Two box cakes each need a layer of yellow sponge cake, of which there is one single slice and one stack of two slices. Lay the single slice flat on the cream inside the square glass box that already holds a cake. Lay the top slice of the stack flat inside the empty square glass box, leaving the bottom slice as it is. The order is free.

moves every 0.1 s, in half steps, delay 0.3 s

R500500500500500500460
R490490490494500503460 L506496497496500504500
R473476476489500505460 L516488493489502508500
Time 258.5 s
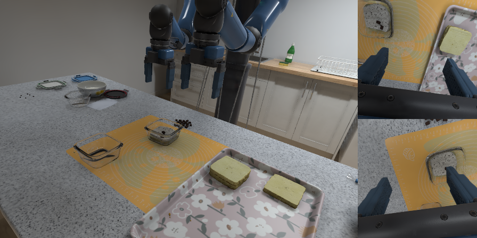C526 R485560446500600500581500441094e504525520 L519549399500600500581500441094e564515460

R457460458481500510500 L523486492484502510500
R443448444473502512460 L524484490483502511500
R434442438469502514473 L538476485481504515500
R433440437469502516500 L564462477477506517500
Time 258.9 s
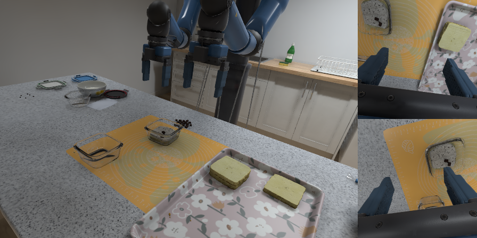C526 R481557442497600494581499441078e503524519 L521547398496600494580500440094e566518461

R433440437469502516500 L580452473477506517500
R433438437470500515500 L584448472479506515500
R433436437469500514500 L582450473480506517500
R433438437467502515500 L580452476484506515500
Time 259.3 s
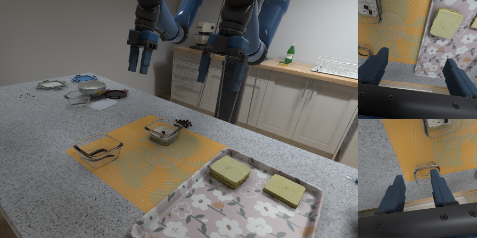C526 R464543426485594469580494441044e497517515 L534539393482596477578499437094e577528465

R433440437469502516500 L567458480486506511500
R434438438470502515500 L550470485490504507500
R444446451473502512500 L528484492496502504500
R461462465480500508500 L509492497
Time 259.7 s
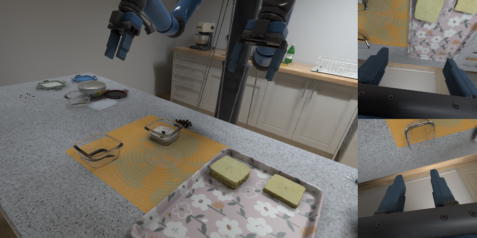C526 R452530414476584451581489442044e493511512 L550529388471590466575499434094e586530463

R476480478489500505500 L500498500
L500500500500500500500
R500498500
hold
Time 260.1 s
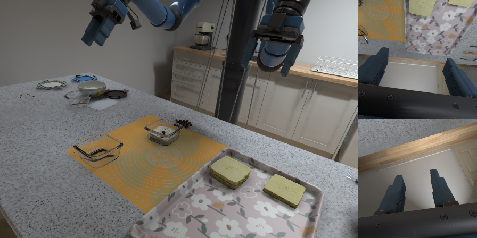C526 R440520403469572438581486444044e489504509 L555526386468588464574499433094e590531462

hold
hold
L499500501
R499506501 L499504501
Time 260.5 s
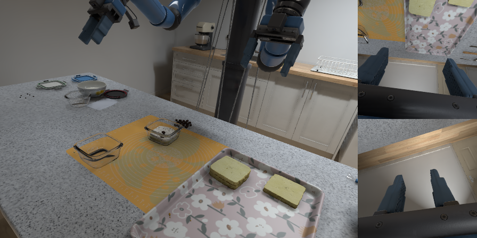C526 R440520403469571437581486444044e489504509 L556526386468588464574499433094e591531462

R500516500e500518500 L500514500e500516500
R501524501e500530500 L500524500e499528499
R501532501e500538500 L500532500e499536499
R500540500e500540500 L500540500e501540501
R500550500e501544501 L500550500e503546506
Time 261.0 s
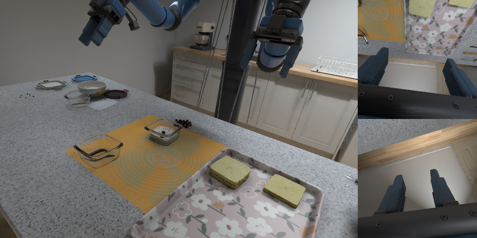C526 R440523403469571437581486443044e489507510 L555529386468588464574499433094e590534462

R500550500e501544501 L500550500e503546506
R500546500e501544501 L501546501e501544504
R500540500e500542500 L501540501e501542501
R500538500e500542500 L500538500e500540500
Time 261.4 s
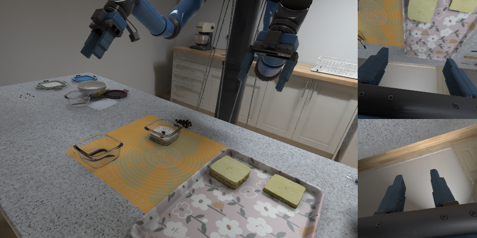C526 R440533403469572438581486443044e489517510 L555539386468588464574499433094e591544463

R500538500e500542500 L500538500e500540500
R500538500e500542500 L500538500e500540500
R501538501e500542500 L500538500e500540500
R501540501e501542501 L501540501e501542501
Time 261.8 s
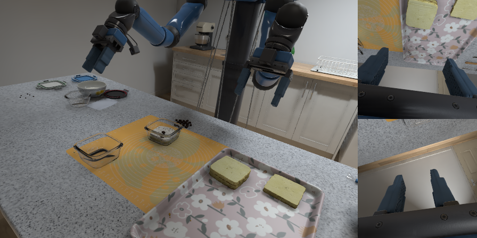C526 R440542403469571437581486444044e489526510 L555548386468588464574499433094e591553463

R500540500e500542500 L501540501e500540500
R500538500e500542500 L500540500e500542500
R500538500e500542500 L500540500e500542500
R500544500e501544501 L499542501e500542503
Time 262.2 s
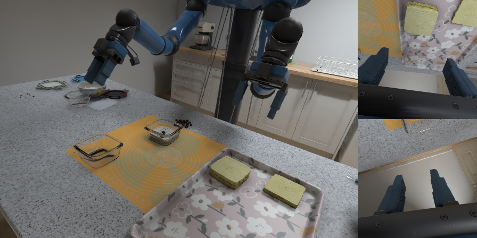C526 R440550403469571437581486443044e489533510 L555556386468588464574499433094e591560463

R499540501e500542500 L499538501e500540500
R500540503e500542500 L500538500e500540500
R500538500e500542500 L501540501e501540501
R500538500e500542500 L501540501e500540500
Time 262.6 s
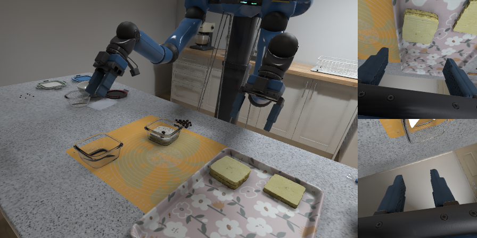C526 R440560403469571437581486444044e489542510 L555566386468588464574499433094e591569463

R500540500e500542500 L500540500e500542500
R500542500e500544500 L500540500e500542500
R501536501e500542500 L500536500e500540497
R501528501e499538499 L500528500e497536494
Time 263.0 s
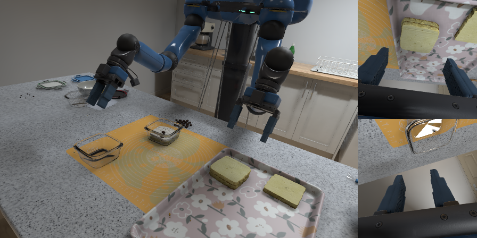C526 R440570403469571437581486444044e489554510 L555576386468588464574499433094e591581463

R500518500e499524499 L501518501e499524496
R500508500 L501508501
hold
hold
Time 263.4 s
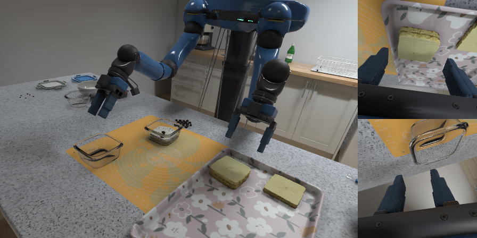C526 R440577403469571437581486444044e489562509 L555583386468588464574499433094e590588462

hold
hold
R496520493
R492538486
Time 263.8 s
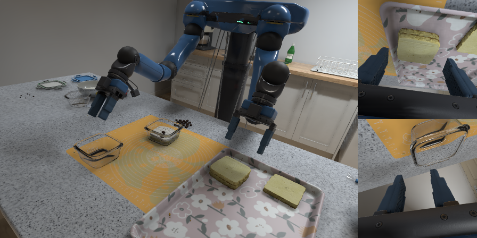C526 R440578403469571437581486444044e489561509 L555584386468588464574499433094e590588462

R490548481
R489548477499500501500
R489542477
R490534479
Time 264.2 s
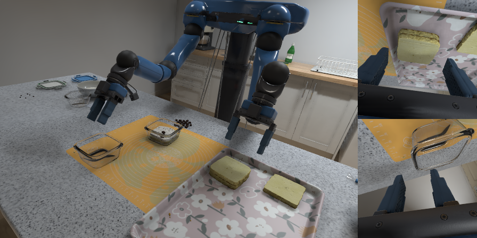C526 R439583401469572438581486443044e488560509 L555584386468588464574499433094e590588462

R490524481
R492518486
R494510491
hold
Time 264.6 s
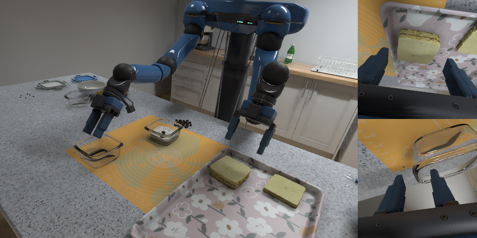C526 R437592396468571437581486444044e487554507 L555584386468588464574499433094e590588462

hold
R501498501500500500460
R501498501500500500460
R500500500500500500460
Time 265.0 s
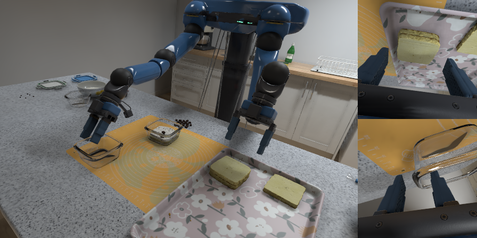C526 R436595394468571437581486444044e486547504 L555584386468588464574499433094e590588462

R500500500500500500461
hold
hold
hold
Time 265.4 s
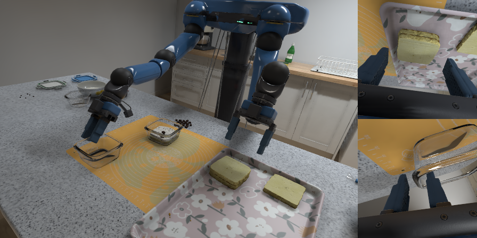C526 R436595394468571437581486444024e486547504 L555584386468588464574499433094e590588462

hold
hold
hold
hold
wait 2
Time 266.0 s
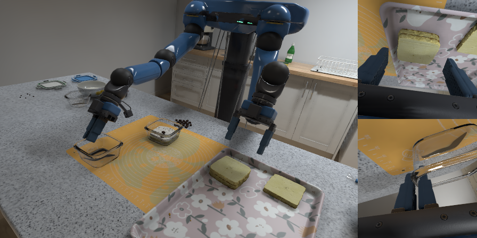C526 R436595394468571437581487443010e486547504 L555584386468588464574499433094e590588462

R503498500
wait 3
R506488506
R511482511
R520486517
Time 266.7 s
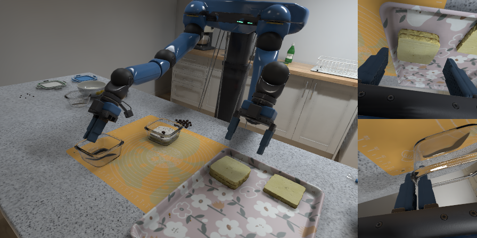C526 R436595394468571437581487443010e486547504 L555584386468588464574499433094e591588462

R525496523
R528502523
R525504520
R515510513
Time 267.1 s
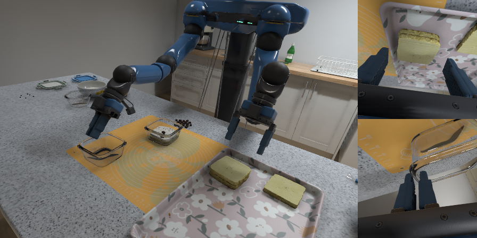C526 R438592396468571437581486444011e488556507 L555584386468588464574499433094e590588462

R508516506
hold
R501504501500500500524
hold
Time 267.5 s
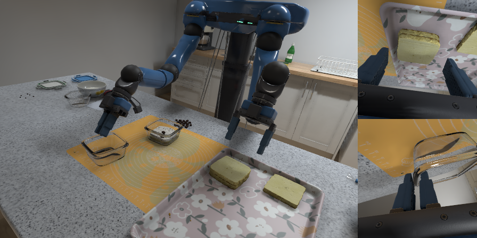C526 R443593401468571437581486443015e491565511 L555584386468588464574499433094e591588462

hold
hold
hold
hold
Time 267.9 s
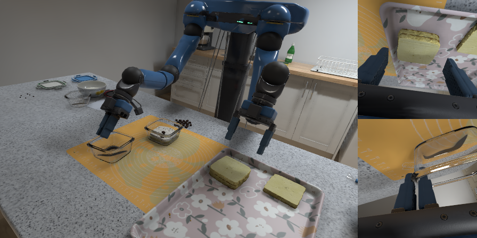C526 R444594401468571437581486444010e492566511 L555584386468588464574499433094e590588462

hold
hold
R496500490501492499500
R492498480503484497500
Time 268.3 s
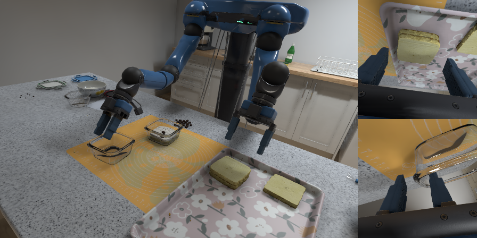C526 R444594401468571437581486443040e492566511 L555584386468588464574499433094e590588462

R489496477503484497500
R492498480501486499500
R496498490500492500500
hold
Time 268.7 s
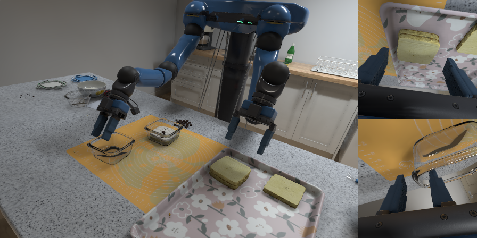C526 R442594397475572436586486451040e488559508 L555584386468588464574499433094e590588462

hold
R501498501500500500460
hold
R500500500
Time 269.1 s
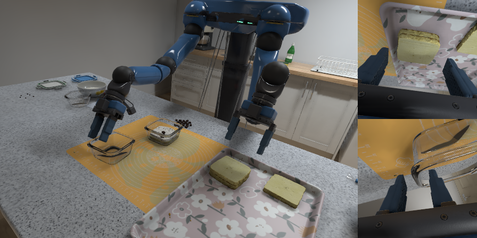C526 R442594396477572435588486454040e487556507 L555584386468588464574499433094e590589462

hold
hold
hold
hold
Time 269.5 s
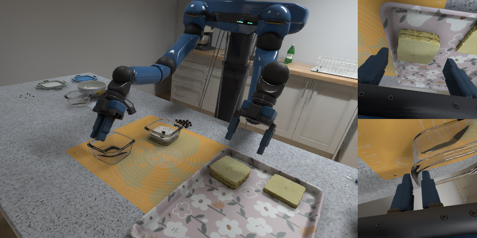C526 R442594396477572435588486454009e487556507 L555584386468588464574499433094e590588462

hold
hold
hold
hold
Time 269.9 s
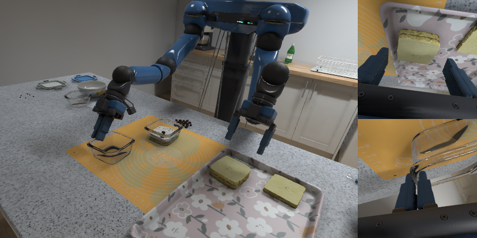C526 R442594396477573435587486454009e487556507 L555584386468588464574499433094e590588462

hold
R501496504500502500500
R501494507500506500500
R504492507500512500500
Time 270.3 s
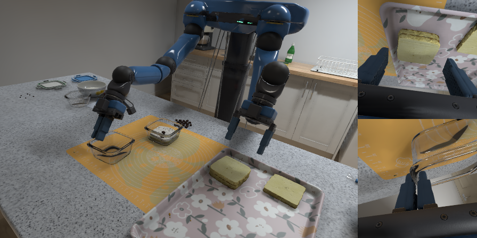C526 R442594396477573435587486454009e487556507 L555584386468588464574499433094e590588462

R505492511500516500500
R504496513500514500500
R503500511497512500500
R504500507497508500500
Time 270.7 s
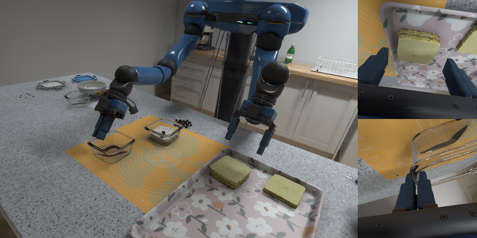C526 R442593398472573438583486447009e489559508 L555584386468588464574499433094e590588462

R504502504500504500500
hold
hold
hold
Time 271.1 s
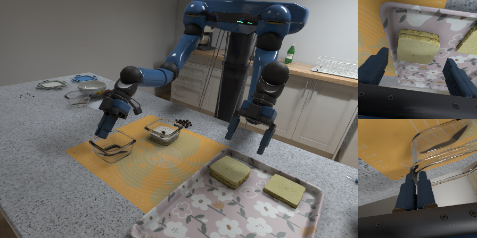C526 R443594399468572439580486441009e491562509 L555584386468588464574499433094e590588462

hold
hold
R499500501500502500531 L497518497500502500500
L496538493
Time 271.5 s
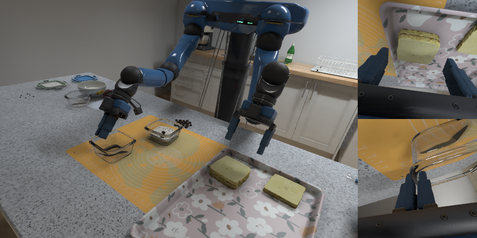C526 R443594399468573439580486441009e491562509 L555584386468588464574499433094e590588462

L495548489501502501500
L493546487500502503500
L489536486499502501500
R501496501 L485524484
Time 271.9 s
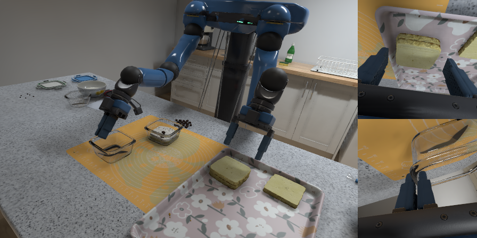C526 R443594400467573439579486441010e491562509 L555590385468588465573500432094e591590464

R506478509 L481514480
R508458517 L478508477
R505442528 L478504477
R495438541 L478502477
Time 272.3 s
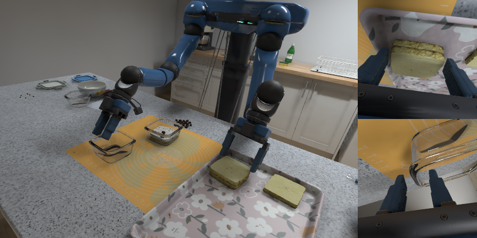C526 R443593400467573439579486441040e491562509 L552597382466587465572500431094e591591465

R474454559506498503500 L479500478
R455474574510498504500 L480500483
R445484581511500506500 L487498490
R442488581510500507500
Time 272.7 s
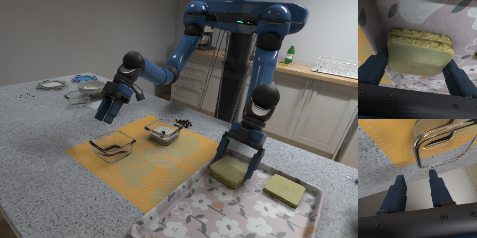C526 R443581407467572439580487441040e491566511 L547598376466587465572500431094e589588462

R445488578508500506500
R449490574510500504500
R460490559507500504500
R471494539506500503500
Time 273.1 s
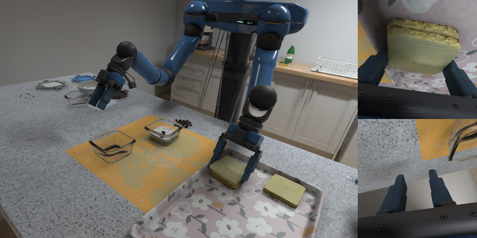C526 R430577427464575445580495441040e485573519 L544598374466587465573500431094e587586461

R486498520
hold
hold
hold
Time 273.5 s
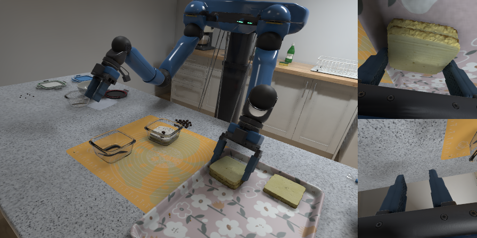C526 R423576436462577448581500441040e481575523 L545598374466587465573500431094e587586461

L501500501500500500490
L500500500500500500490
L500500500500500500490
hold
L501498501500500500497
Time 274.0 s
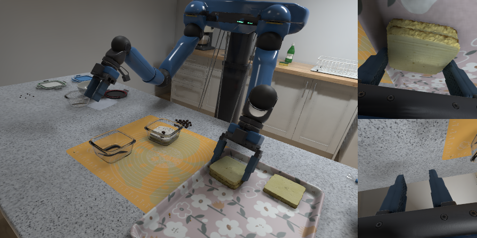C526 R423576436462577448581500441040e481575523 L545598374466587465573500431094e587586461

hold
L500500500
hold
L500496500
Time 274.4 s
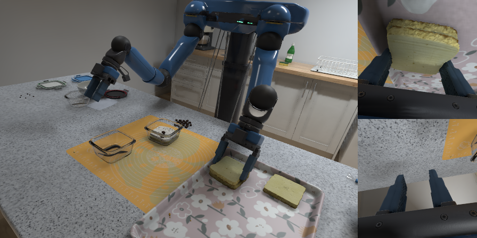C526 R423576436462577448581500441040e481575523 L545598374466587465573500431082e587586461

L500488500
L500480500500500500490
L500474500500500500490
L499466501500500500490
L497458503
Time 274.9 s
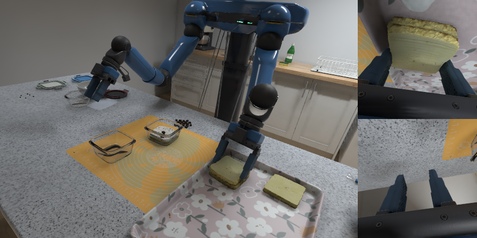C526 R423576436462577448581500441040e481575523 L545597374466587465573500431082e587586460

L491448503500500500490
L483436503
L467438507
L445452512499498501500
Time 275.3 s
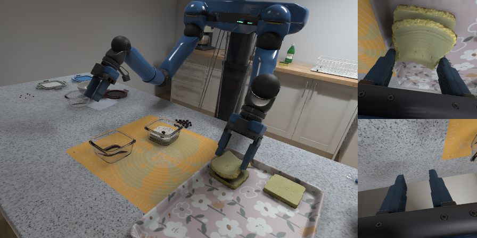C526 R423576436462577448581500441040e481575523 L544587374466587465573500431065e585582457

L425472514497496503500
L416488517497496503500
L413496517497496503500
L413500517497496503500
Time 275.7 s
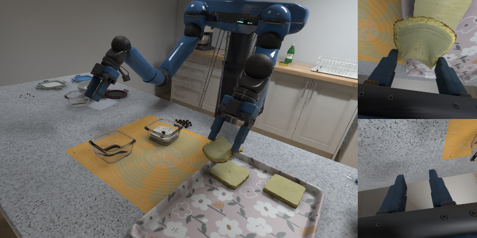C526 R423576436462577448581500441040e481575523 L535577376466587464573500432065e580577454

L412498518496496501500
L415498519496496501500
L413500520496496504500
L413500517496496504500
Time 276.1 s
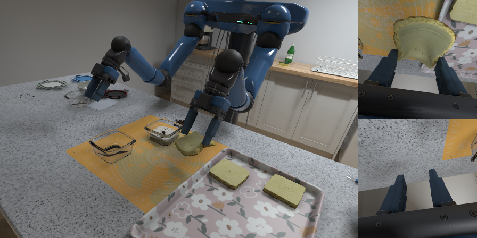C526 R423576436462577448581500441040e481575523 L515577380466586461576500434065e570574457

L413500517497496503500
L415498519497496503500
L418498519497498503500
L425498517497498503500
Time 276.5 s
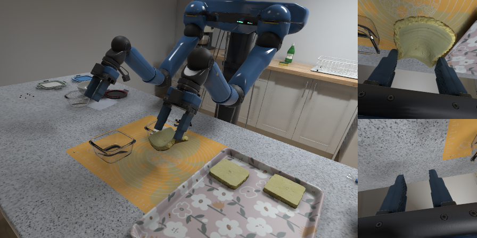C526 R423576436462577448581500441040e481575523 L495577384466584457578500437065e560570461

L440500513497498503500
L459500509497498503500
L476498504
L491498503
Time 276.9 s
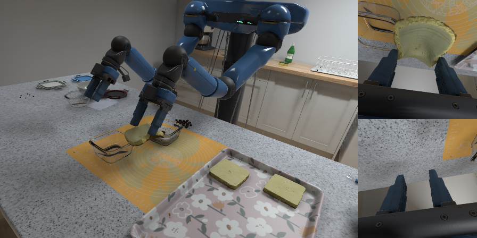C526 R423576436462577448581500441040e481575523 L478577387466582455579500439065e551563464

hold
hold
hold
hold
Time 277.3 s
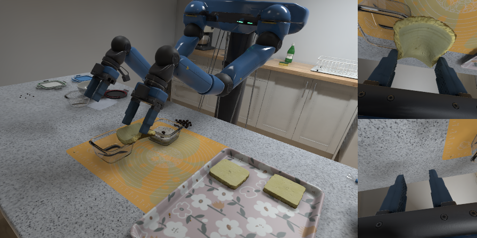C526 R423576436462577448581500441040e481575523 L473577388465582454580500439065e548561465

L477500505
L453502509
L439500512
L435502513
L440510513
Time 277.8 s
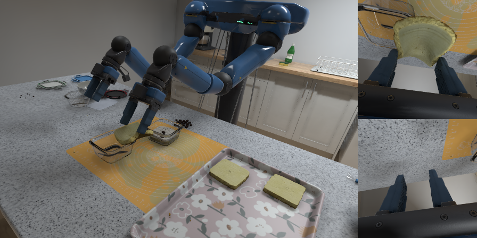C526 R424576436462577448581500441040e481575523 L470577389465582454580500439065e547559465

L452520511
L472530508
L487534504
L497536500
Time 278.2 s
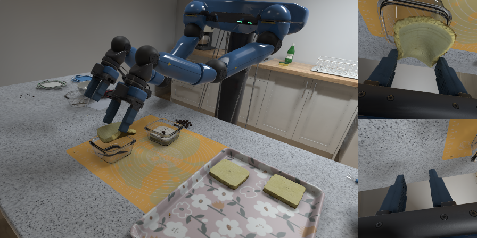C526 R423576436462577448581500441040e481575523 L456579391465582454580500440065e540547467

L500530500499500501529
L501518501
hold
hold
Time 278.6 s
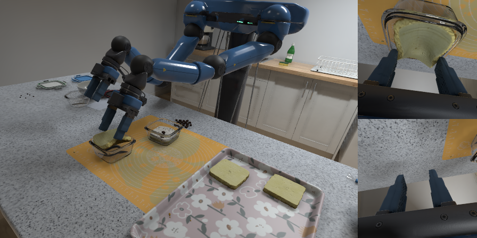C526 R423576436462577448581500441040e481575523 L454587392465582454580500440065e538544467

hold
hold
L501500499
hold
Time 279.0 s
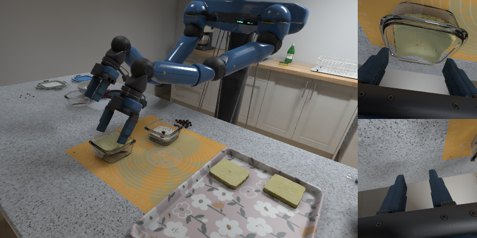C526 R423576436462577448581500441040e481575523 L454588392465581453580500440094e538545468

hold
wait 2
L500500500500500500460
L500500500500500500460
L501498501500500500460
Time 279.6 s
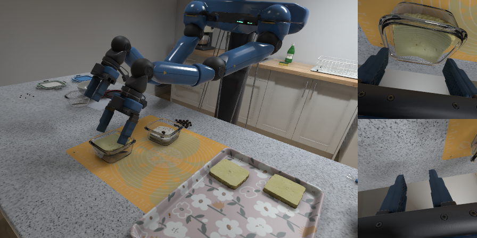C526 R423576436462577448581500441040e481575523 L454588392465581454580500440094e538545468

hold
L500500500500500500470
L500500500
hold
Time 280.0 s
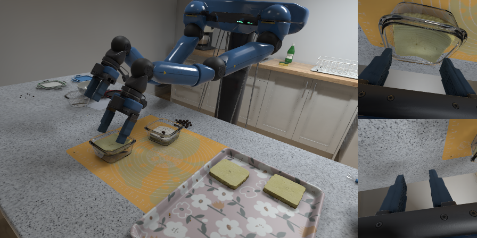C526 R423576436462577448581500441040e481575523 L454588392465581454580500440075e538545468

hold
L499498499499500501500
L492496491491500506500
L486498483486500511500
L488510484486500511500
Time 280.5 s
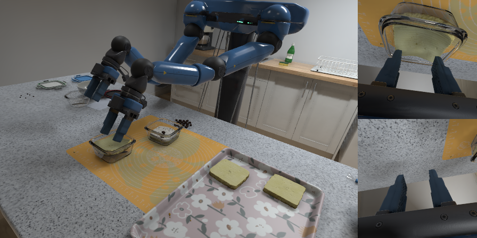C526 R423576436462577448581500441040e481575523 L454589392465581454580500440052e538545467

L492522489490500507500
L496530496496500504500
L499530499
L500528500
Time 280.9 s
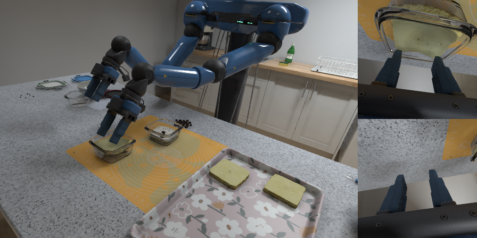C526 R423576436462577448581500441040e481575523 L452589389460575447580500440052e539548468

L501524501
L501514501
L501502501
L501478501503500497500
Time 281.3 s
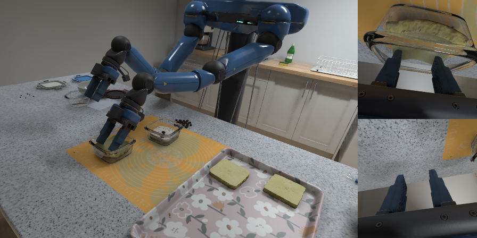C526 R423576436462577448581500441040e481575523 L451596388459573446580500440052e539549468

L506462506507500496500
L515464519514500489500
L525488534520500483500
L524506533520500486500
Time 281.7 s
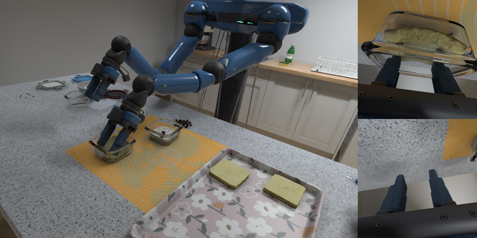C526 R423576436462577448581500441040e481575523 L451594389460574447580500440052e539548468

L518524524514500489500
L510530513507500493500
L503532506
L500518500
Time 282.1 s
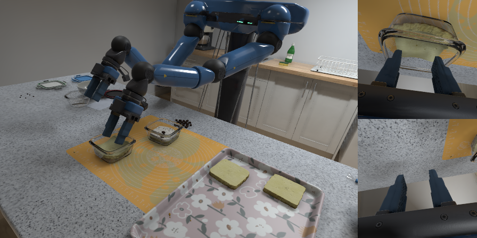C526 R423576436462577448581500441040e481575523 L456593395467584457580500440052e539547468

L500506500
hold
hold
L501476501
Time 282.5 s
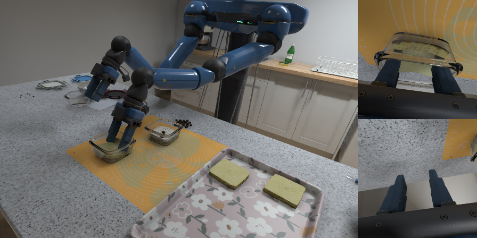C526 R423576436462577448581500441040e481575523 L456598396469586459580500440053e538547468

L501452501
L500436500
L504428499500500500540
L523428495500500500540
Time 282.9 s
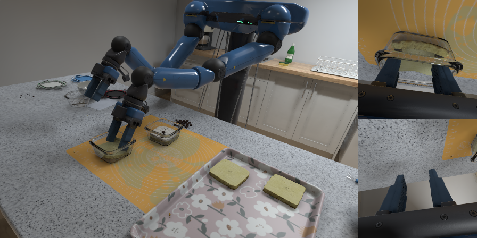C526 R423576436462577448581500441040e481575523 L456595396469586459580500440052e538547468

L545440492500500500540
L572468486501500499533
L592494480
L601506477501500499500
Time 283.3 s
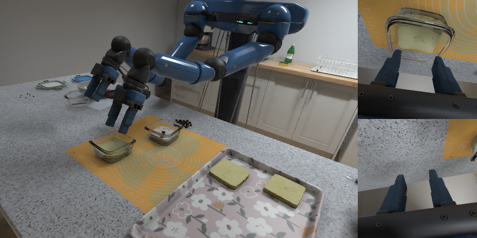C526 R423576436462577448581500441040e481575523 L460580395469586459580500440068e540549467

L602506479501500499500
L601506480503500497500
L601506480
L601508480501502499500
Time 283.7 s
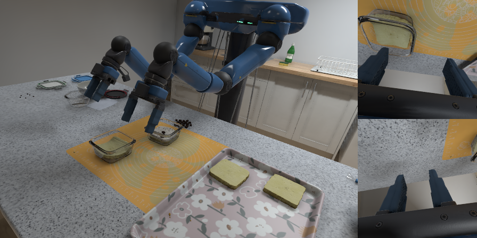C526 R423576436462577448581500441040e481575523 L477577391469586459580500439094e548561465

L601508480
L601506477503500497500
L601506477
L601506480501500499500
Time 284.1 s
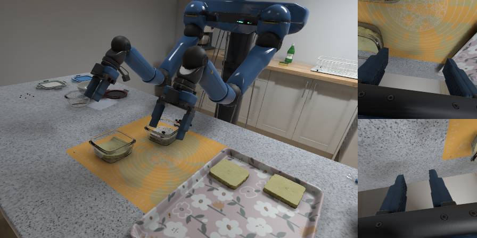C526 R423576436462577448581500441040e481575523 L502579387469587461579500438094e563573461

L599506482503502500500
L601506480
L601506480503500497500
L599504479
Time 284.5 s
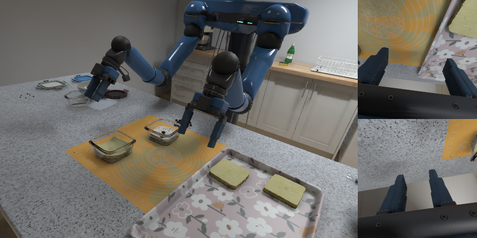C526 R423576436462577448581500441040e481575523 L521580383470588462579500438094e571577459

L598504480
L599506482501500499500
L599506482503502497500
L598510480
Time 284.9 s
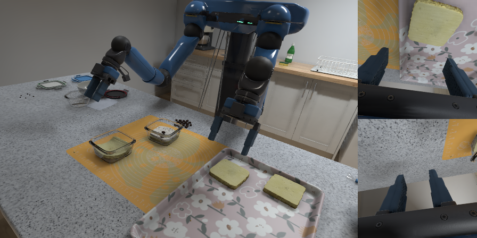C526 R423576436462577448581500441040e481575523 L547581377471588464578500438094e586581456

L596516479
L594524482501500499500
L587528483
L568524487
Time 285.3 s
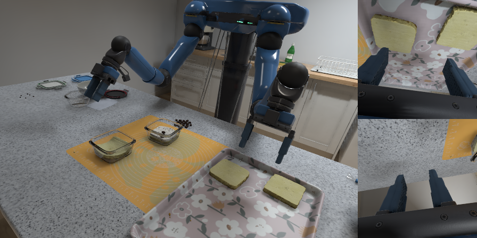C526 R423576436462577448581500441040e481575523 L566583374471589465578501437094e595582454

L545516492501500499500
L521508496
hold
hold
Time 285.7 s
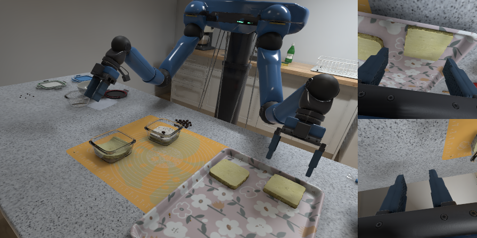C526 R424576436462577448581500441040e481575523 L585588370471590466578501437094e605583454

hold
L490508490
L481520477500502497500
L475528469501504496500
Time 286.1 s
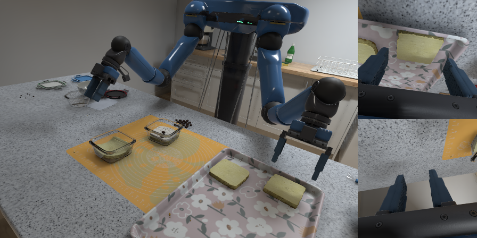C526 R423576436462577448581500441040e481575523 L587590369472590466577501437094e606583454

L474530467504502496500
L481530477
L489530489
L497526497
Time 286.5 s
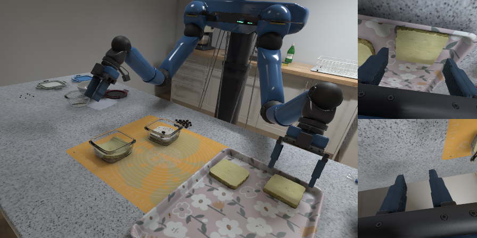C526 R423576436462577448581500441040e481575523 L584594365473591468576500436094e604581453

L500520500
L501512501
hold
L500498500
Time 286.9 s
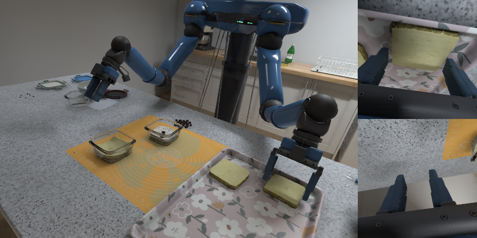C526 R423576436462577448581500441040e481575523 L581601361474591469576500435094e602581452

hold
hold
hold
L500500500500502500485
hold
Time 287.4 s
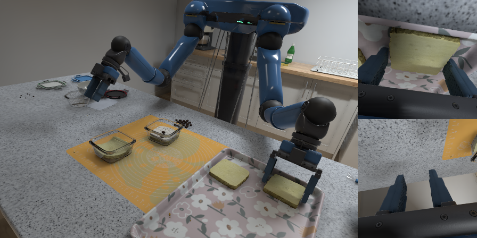C526 R423576436462577448581500441040e481575523 L581602361474591469576500436094e602581452

hold
hold
hold
hold
L500494500
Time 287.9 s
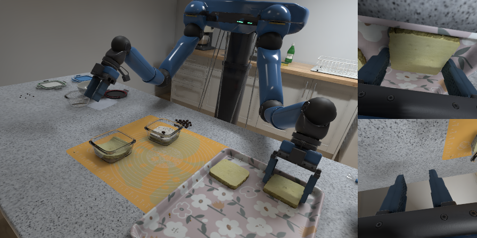C526 R423576436462577448581500441040e481575523 L581602361474591469576500435083e602581452

L500488500
L500480500500500500490
L501474501500500500490
L500466503497500500490
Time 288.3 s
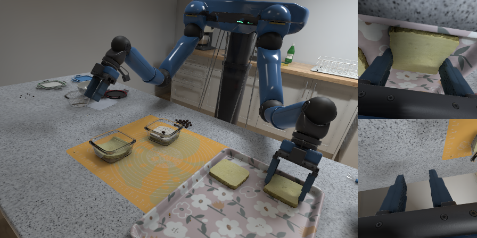C526 R423576436462577448581500441040e481575523 L581601361474591469576500435079e602581452

L497458503
L494444503499500501490
L491430506499500501490
L479430515497500500503
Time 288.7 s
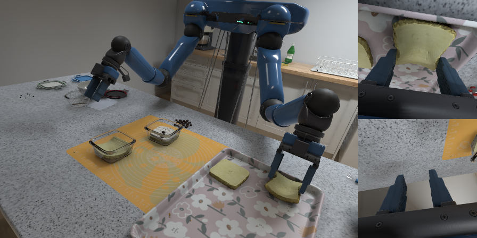C526 R423576436462577448581500441040e481575523 L581594361474591468576499435069e602578450

L459438529496498501500
L443458542494496503500
L434480550494496503500
L430494554493496504500
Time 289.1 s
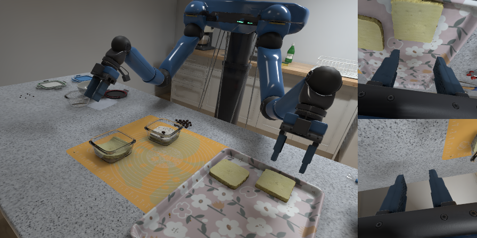C526 R424576436462577448581500441040e481575523 L575579365473590465576498436062e599575448

L427498554493496504500
L427500554496496504500
L427500557497496506500
L427500557497496506500
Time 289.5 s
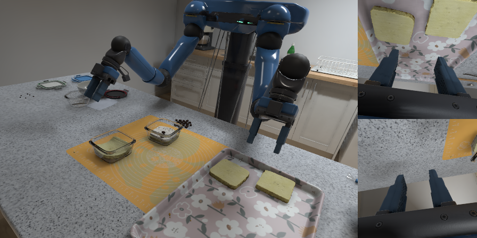C526 R423576436462577448581500441040e481575523 L562576375472587460578497438062e593580453

L427500554496496504500
L427500554499496504500
L427500557499498504500
L427500557500498503500
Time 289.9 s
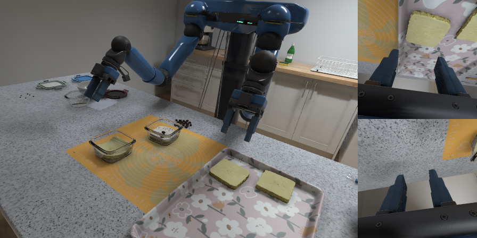C526 R423576436462577448581500441040e481575523 L544576389470585456581498441062e582587463

L428500555501496501500
L428500555501496501500
L428500558500496503500
L428500558501496501500
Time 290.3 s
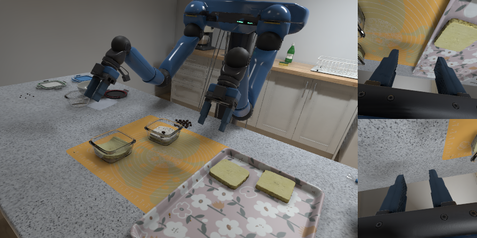C526 R423576436462577448581500441040e481575523 L527576401470584455583499444062e574588470

L428500555503496500500
L431500553503496500500
L437502550
L448500542503498500500
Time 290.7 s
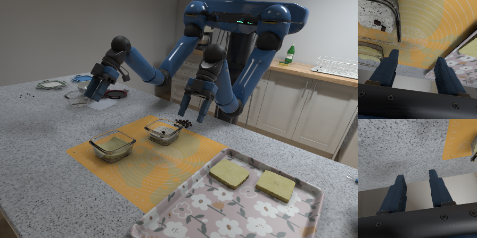C526 R423576436462577448581500441040e481575523 L511576414471584454585500447062e565588477

L464498529
L480500517
L493502507500500500500
hold
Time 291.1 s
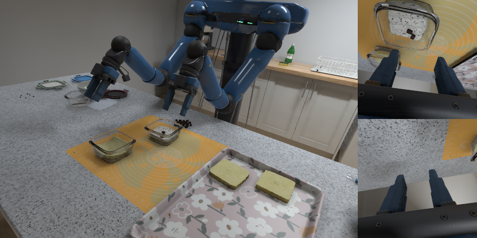C526 R423576436462577448581500441040e481575523 L500577423472585455586501448062e559587481

hold
R500494500 L501494501
R500484500e500486500 L501482501e500484500
R501468501e501470501 L500468500e500468500
R501454501e500458500 L500454500e499456499
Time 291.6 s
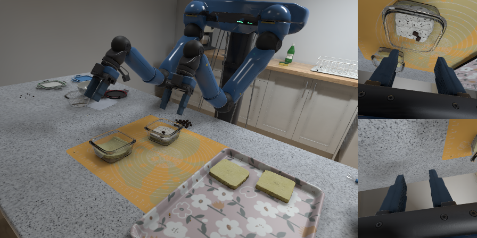C526 R423576436462577448581500441040e481575522 L498577424472585455586501448062e557586483

R501446501e497454497 L501446501e496452496
R501452501e499458499 L501452501e497456497
R500460500e500462500 L500460500e500460500
R500464500e501462501 L500462500e501462501
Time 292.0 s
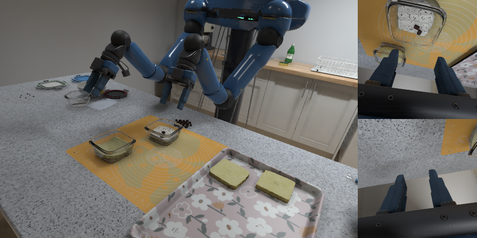C526 R423569436462577448581500441040e481569522 L498570424472585455586501448062e557580482

R500460500e501460501 L500460500e500460500
R500462500e501462501 L500462500e501460501
R501470501e503466503 L500470500e504466504
Re504482504 Le504482504
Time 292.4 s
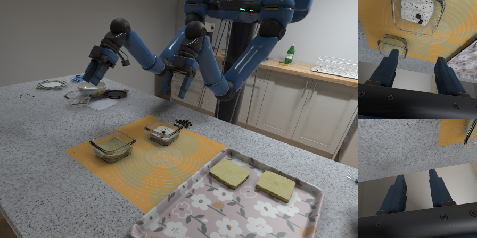C526 R423558436462577448581500441040e481557522 L498559424472585455586501448062e557568482

R500498500 L501498501
hold
hold
hold
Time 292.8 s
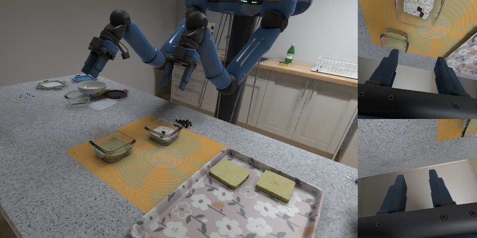C526 R424553436462577448581500441040e481552523 L498554424472585455586501448062e558564483

L521506488500500500532
L543516472
L563526459503502500500
L576532449506502497500
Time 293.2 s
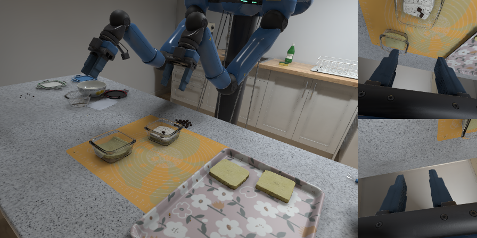C526 R423553436462577448581500441040e481552523 L498555424472585455586501448062e558564483

L581534446509502494500
L581534446510502493500
L581534449509502492500
L581534449509502492500
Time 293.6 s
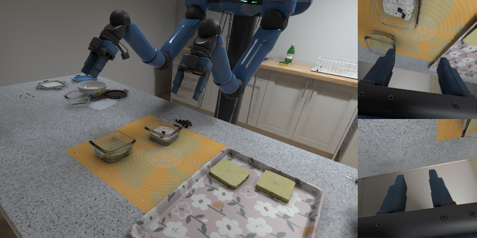C526 R423553436462577448581500441040e481552523 L511560415472586457585501448079e566568479

L583534448509502492500
L583534448509502492500
L581534449510502493500
L583534448510500493500
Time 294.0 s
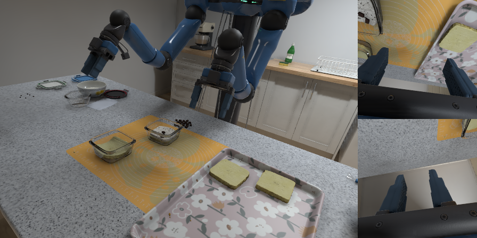C526 R423553436462577448581500441040e481552523 L529568404477590464584501446094e576569473

L583534448510500493500
L581534449510502493500
L581532449511502492500
L581532449510502490500
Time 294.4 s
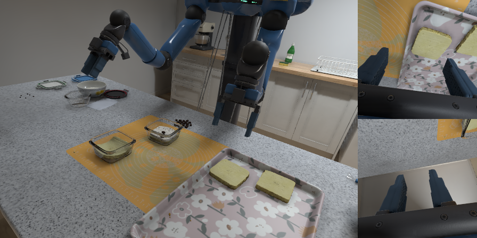C526 R423553436462577448581500441040e481552523 L550577390482594473584500445094e587568465

L581532449509502492500
L576530452509500494500
L559524463507500496500
L540516475
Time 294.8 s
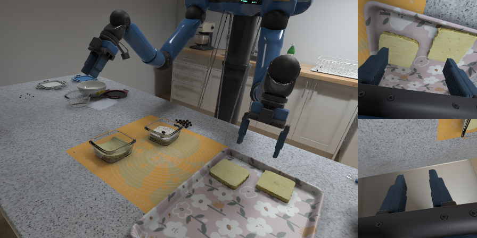C526 R423553436462577448581500441040e481552523 L569585378487597481582500443094e594563458

L520506489500500497500
hold
hold
hold
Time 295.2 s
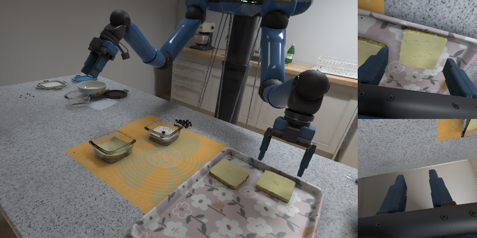C526 R424553436462577448581500441040e481552523 L580590371490598486582501443094e598559454

hold
hold
L492518486500502500500
L483538474500504500500
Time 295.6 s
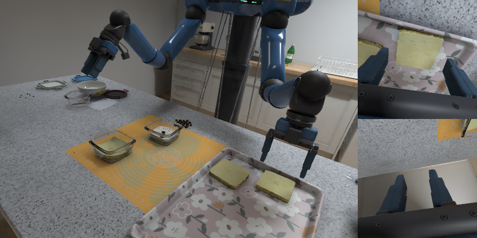C526 R423553436462577448581500441040e481552523 L580590371490598486582500443094e598559454

L485544476
L489544483500502500500
L494536491
L499526499
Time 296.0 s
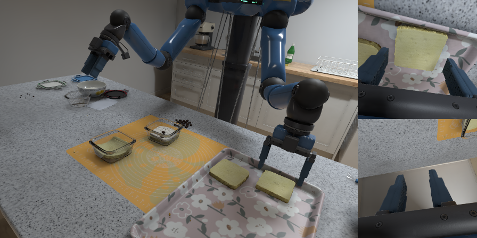C526 R423553436462577448581500441040e481552523 L578596367490599486581500442094e596557452

L501514501
L500504500
hold
hold
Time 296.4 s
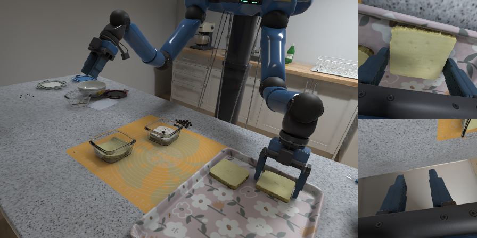C526 R423553436462577448581500441040e481552523 L577603366490599486581500441094e596557452

L500498500500500500485
hold
L501500501
L501500501
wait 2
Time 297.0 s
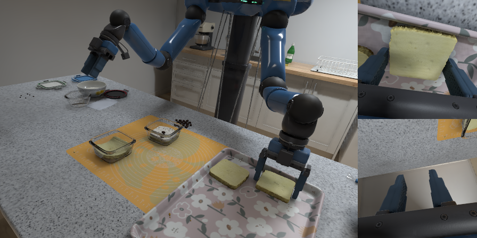C526 R423553436462577448581500441040e481552523 L577603366490599486581500441094e596557452

L500498500
L500492500
L500484500500500500490
L499476499499500501490
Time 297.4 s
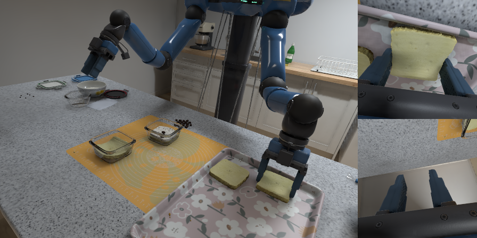C526 R423553436462577448581500441040e481552523 L577603366490599486581500441079e596557452

L499470499499500501490
L499462499500500500490
L499456499
L497458500
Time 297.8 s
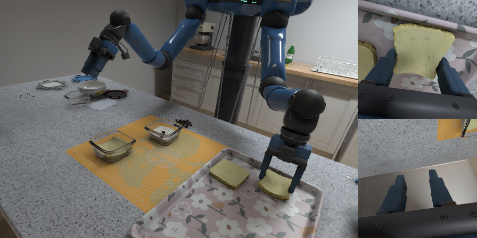C526 R423553436462577448581500441040e481552523 L577598365489598486581500441060e596556451

L497464503
L499478501
L500494503500500500503
L501500501
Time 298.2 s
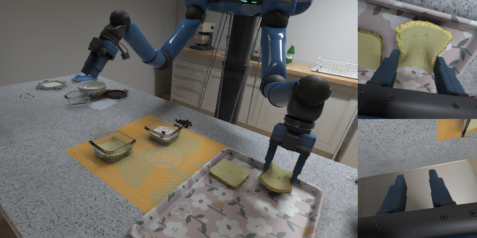C526 R423553436462577448581500441040e481552523 L576589365490598486581500441060e596554449

L500500500
hold
L500498500500500500497
hold
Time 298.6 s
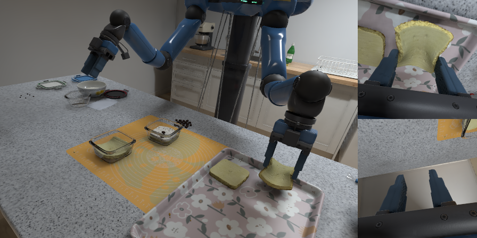C526 R423553436462577448581500441040e481552523 L576588365490598486581500441063e595554449

L501500501500500500496
L501500501500500500508
L497498503
L484486510500500500503
L471476519499500501500
L454466530496498501500
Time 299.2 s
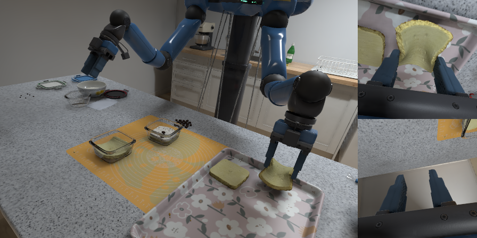C526 R423553436462577448581500441040e481552523 L576588365490598486581500441059e595554449

L443458539496496501500
L437462544496496501500
L433472548494498503500
L430482551496498504500
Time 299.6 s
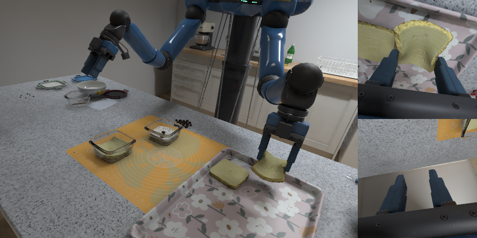C526 R424553436462577448581500441040e481552523 L568582370489598483582499442062e591556452

L428492555496498504500
L427498557496498504500
L426500558496498504500
L426500558497498503500
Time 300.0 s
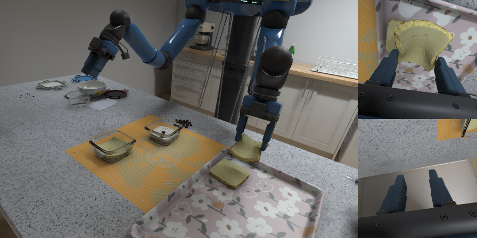C526 R423553436462577448581500441040e481552523 L553577381487597479583499444062e584561459

L426500558499498504500
L426500558
L428500558500498503500
L427500560500498503500
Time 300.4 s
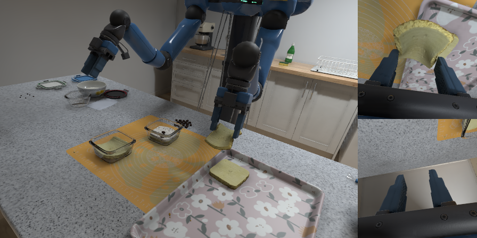C526 R423553436462577448581500441040e481552523 L536577394485596476584499445062e577566468

L427500560500498503500
L427500560501498501500
L428500558503498500500
L433500554
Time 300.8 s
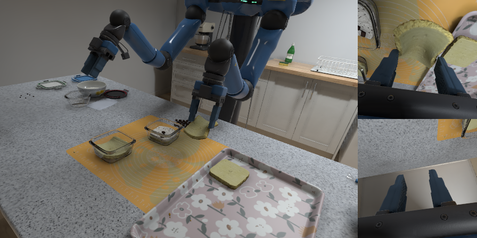C526 R423553436462577448581500441040e481552523 L520577407484595475585501447062e570567474

L440500550503498500500
L456500538
L470498524501500499500
L486498511
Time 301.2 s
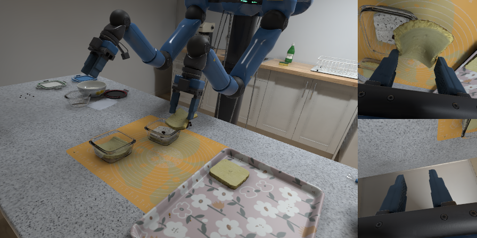C526 R423553436462577448581500441040e481552523 L504578420484596476585501448062e562565480

hold
L501500501
hold
L497500500499500501500
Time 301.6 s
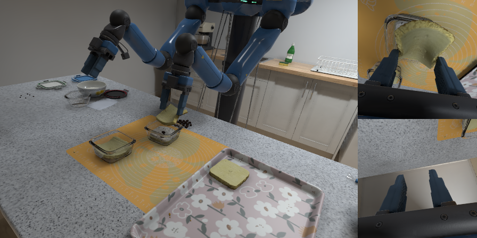C526 R423553436462577448581500441040e481552523 L499578425485596477586501449062e559564481

L482504490491500506500
L466512483483500508500
L472524485486500505500
L485532493
L494534497497500503500
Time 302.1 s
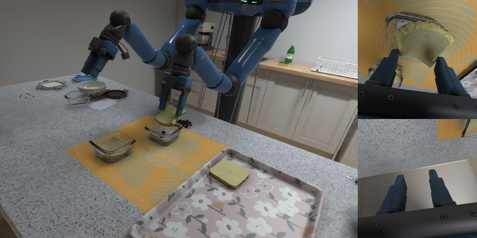C526 R423553436462577448581500441040e481552523 L497578424483595474586501449062e559565481

L500530500499500501532
L501516501
hold
L500500500
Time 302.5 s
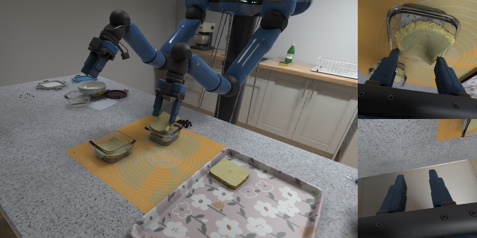C526 R423553436462577448581500441040e481552523 L493585421480593468586500449062e560567484

hold
hold
hold
hold
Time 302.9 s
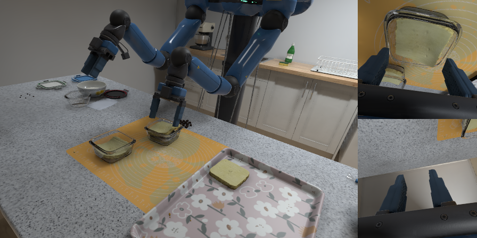C526 R423553436462577448581500441040e481552523 L493587421480593468586500449094e561567484

hold
hold
hold
hold
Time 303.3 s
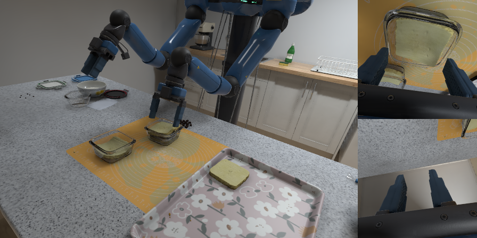C526 R423553436462577448581500441040e481552523 L493587421480593468586500449094e561567484

hold
L500476500493500507500
L499452501490500513500
L507438513494500508500
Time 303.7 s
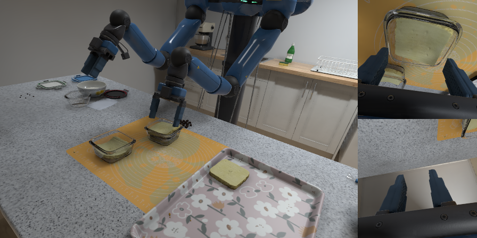C526 R423553436462577448581500441040e481552523 L493587421480593468586500449094e561567484

L517430529
L523430541499500501500
L528440546497500503500
L522456537494500506500
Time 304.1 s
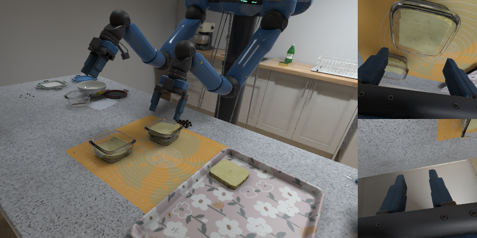C526 R423553436462577448581500441040e481552523 L494576423475590464586503448094e561568485

L514470526494498508500
L507484513496498507500
L503496503499500501500
hold
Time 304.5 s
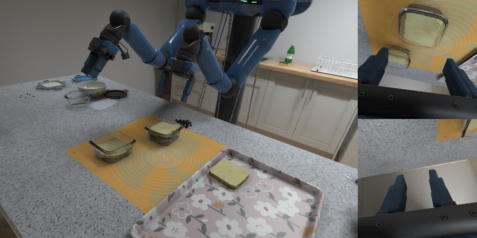C526 R423553436462577448581500441040e481552523 L498564432472587460585504448094e562570488

hold
hold
hold
hold
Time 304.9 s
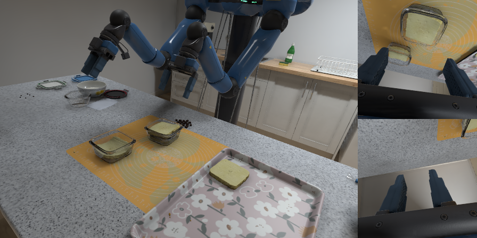C526 R423553436462577448581500441040e481552523 L499563433470586459586505449094e562570488

L500498500
hold
hold
hold
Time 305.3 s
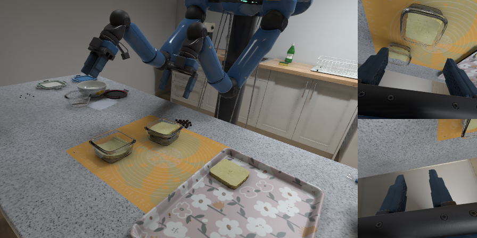C526 R423553436462577448581500441040e481552523 L499563433470586459586505449094e562570488

hold
hold
hold
hold
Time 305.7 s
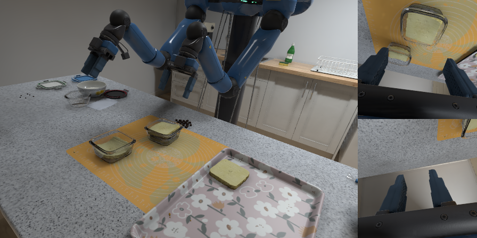C526 R423553436462577448581500441040e481552523 L499563433470586459586505449094e562570488

done
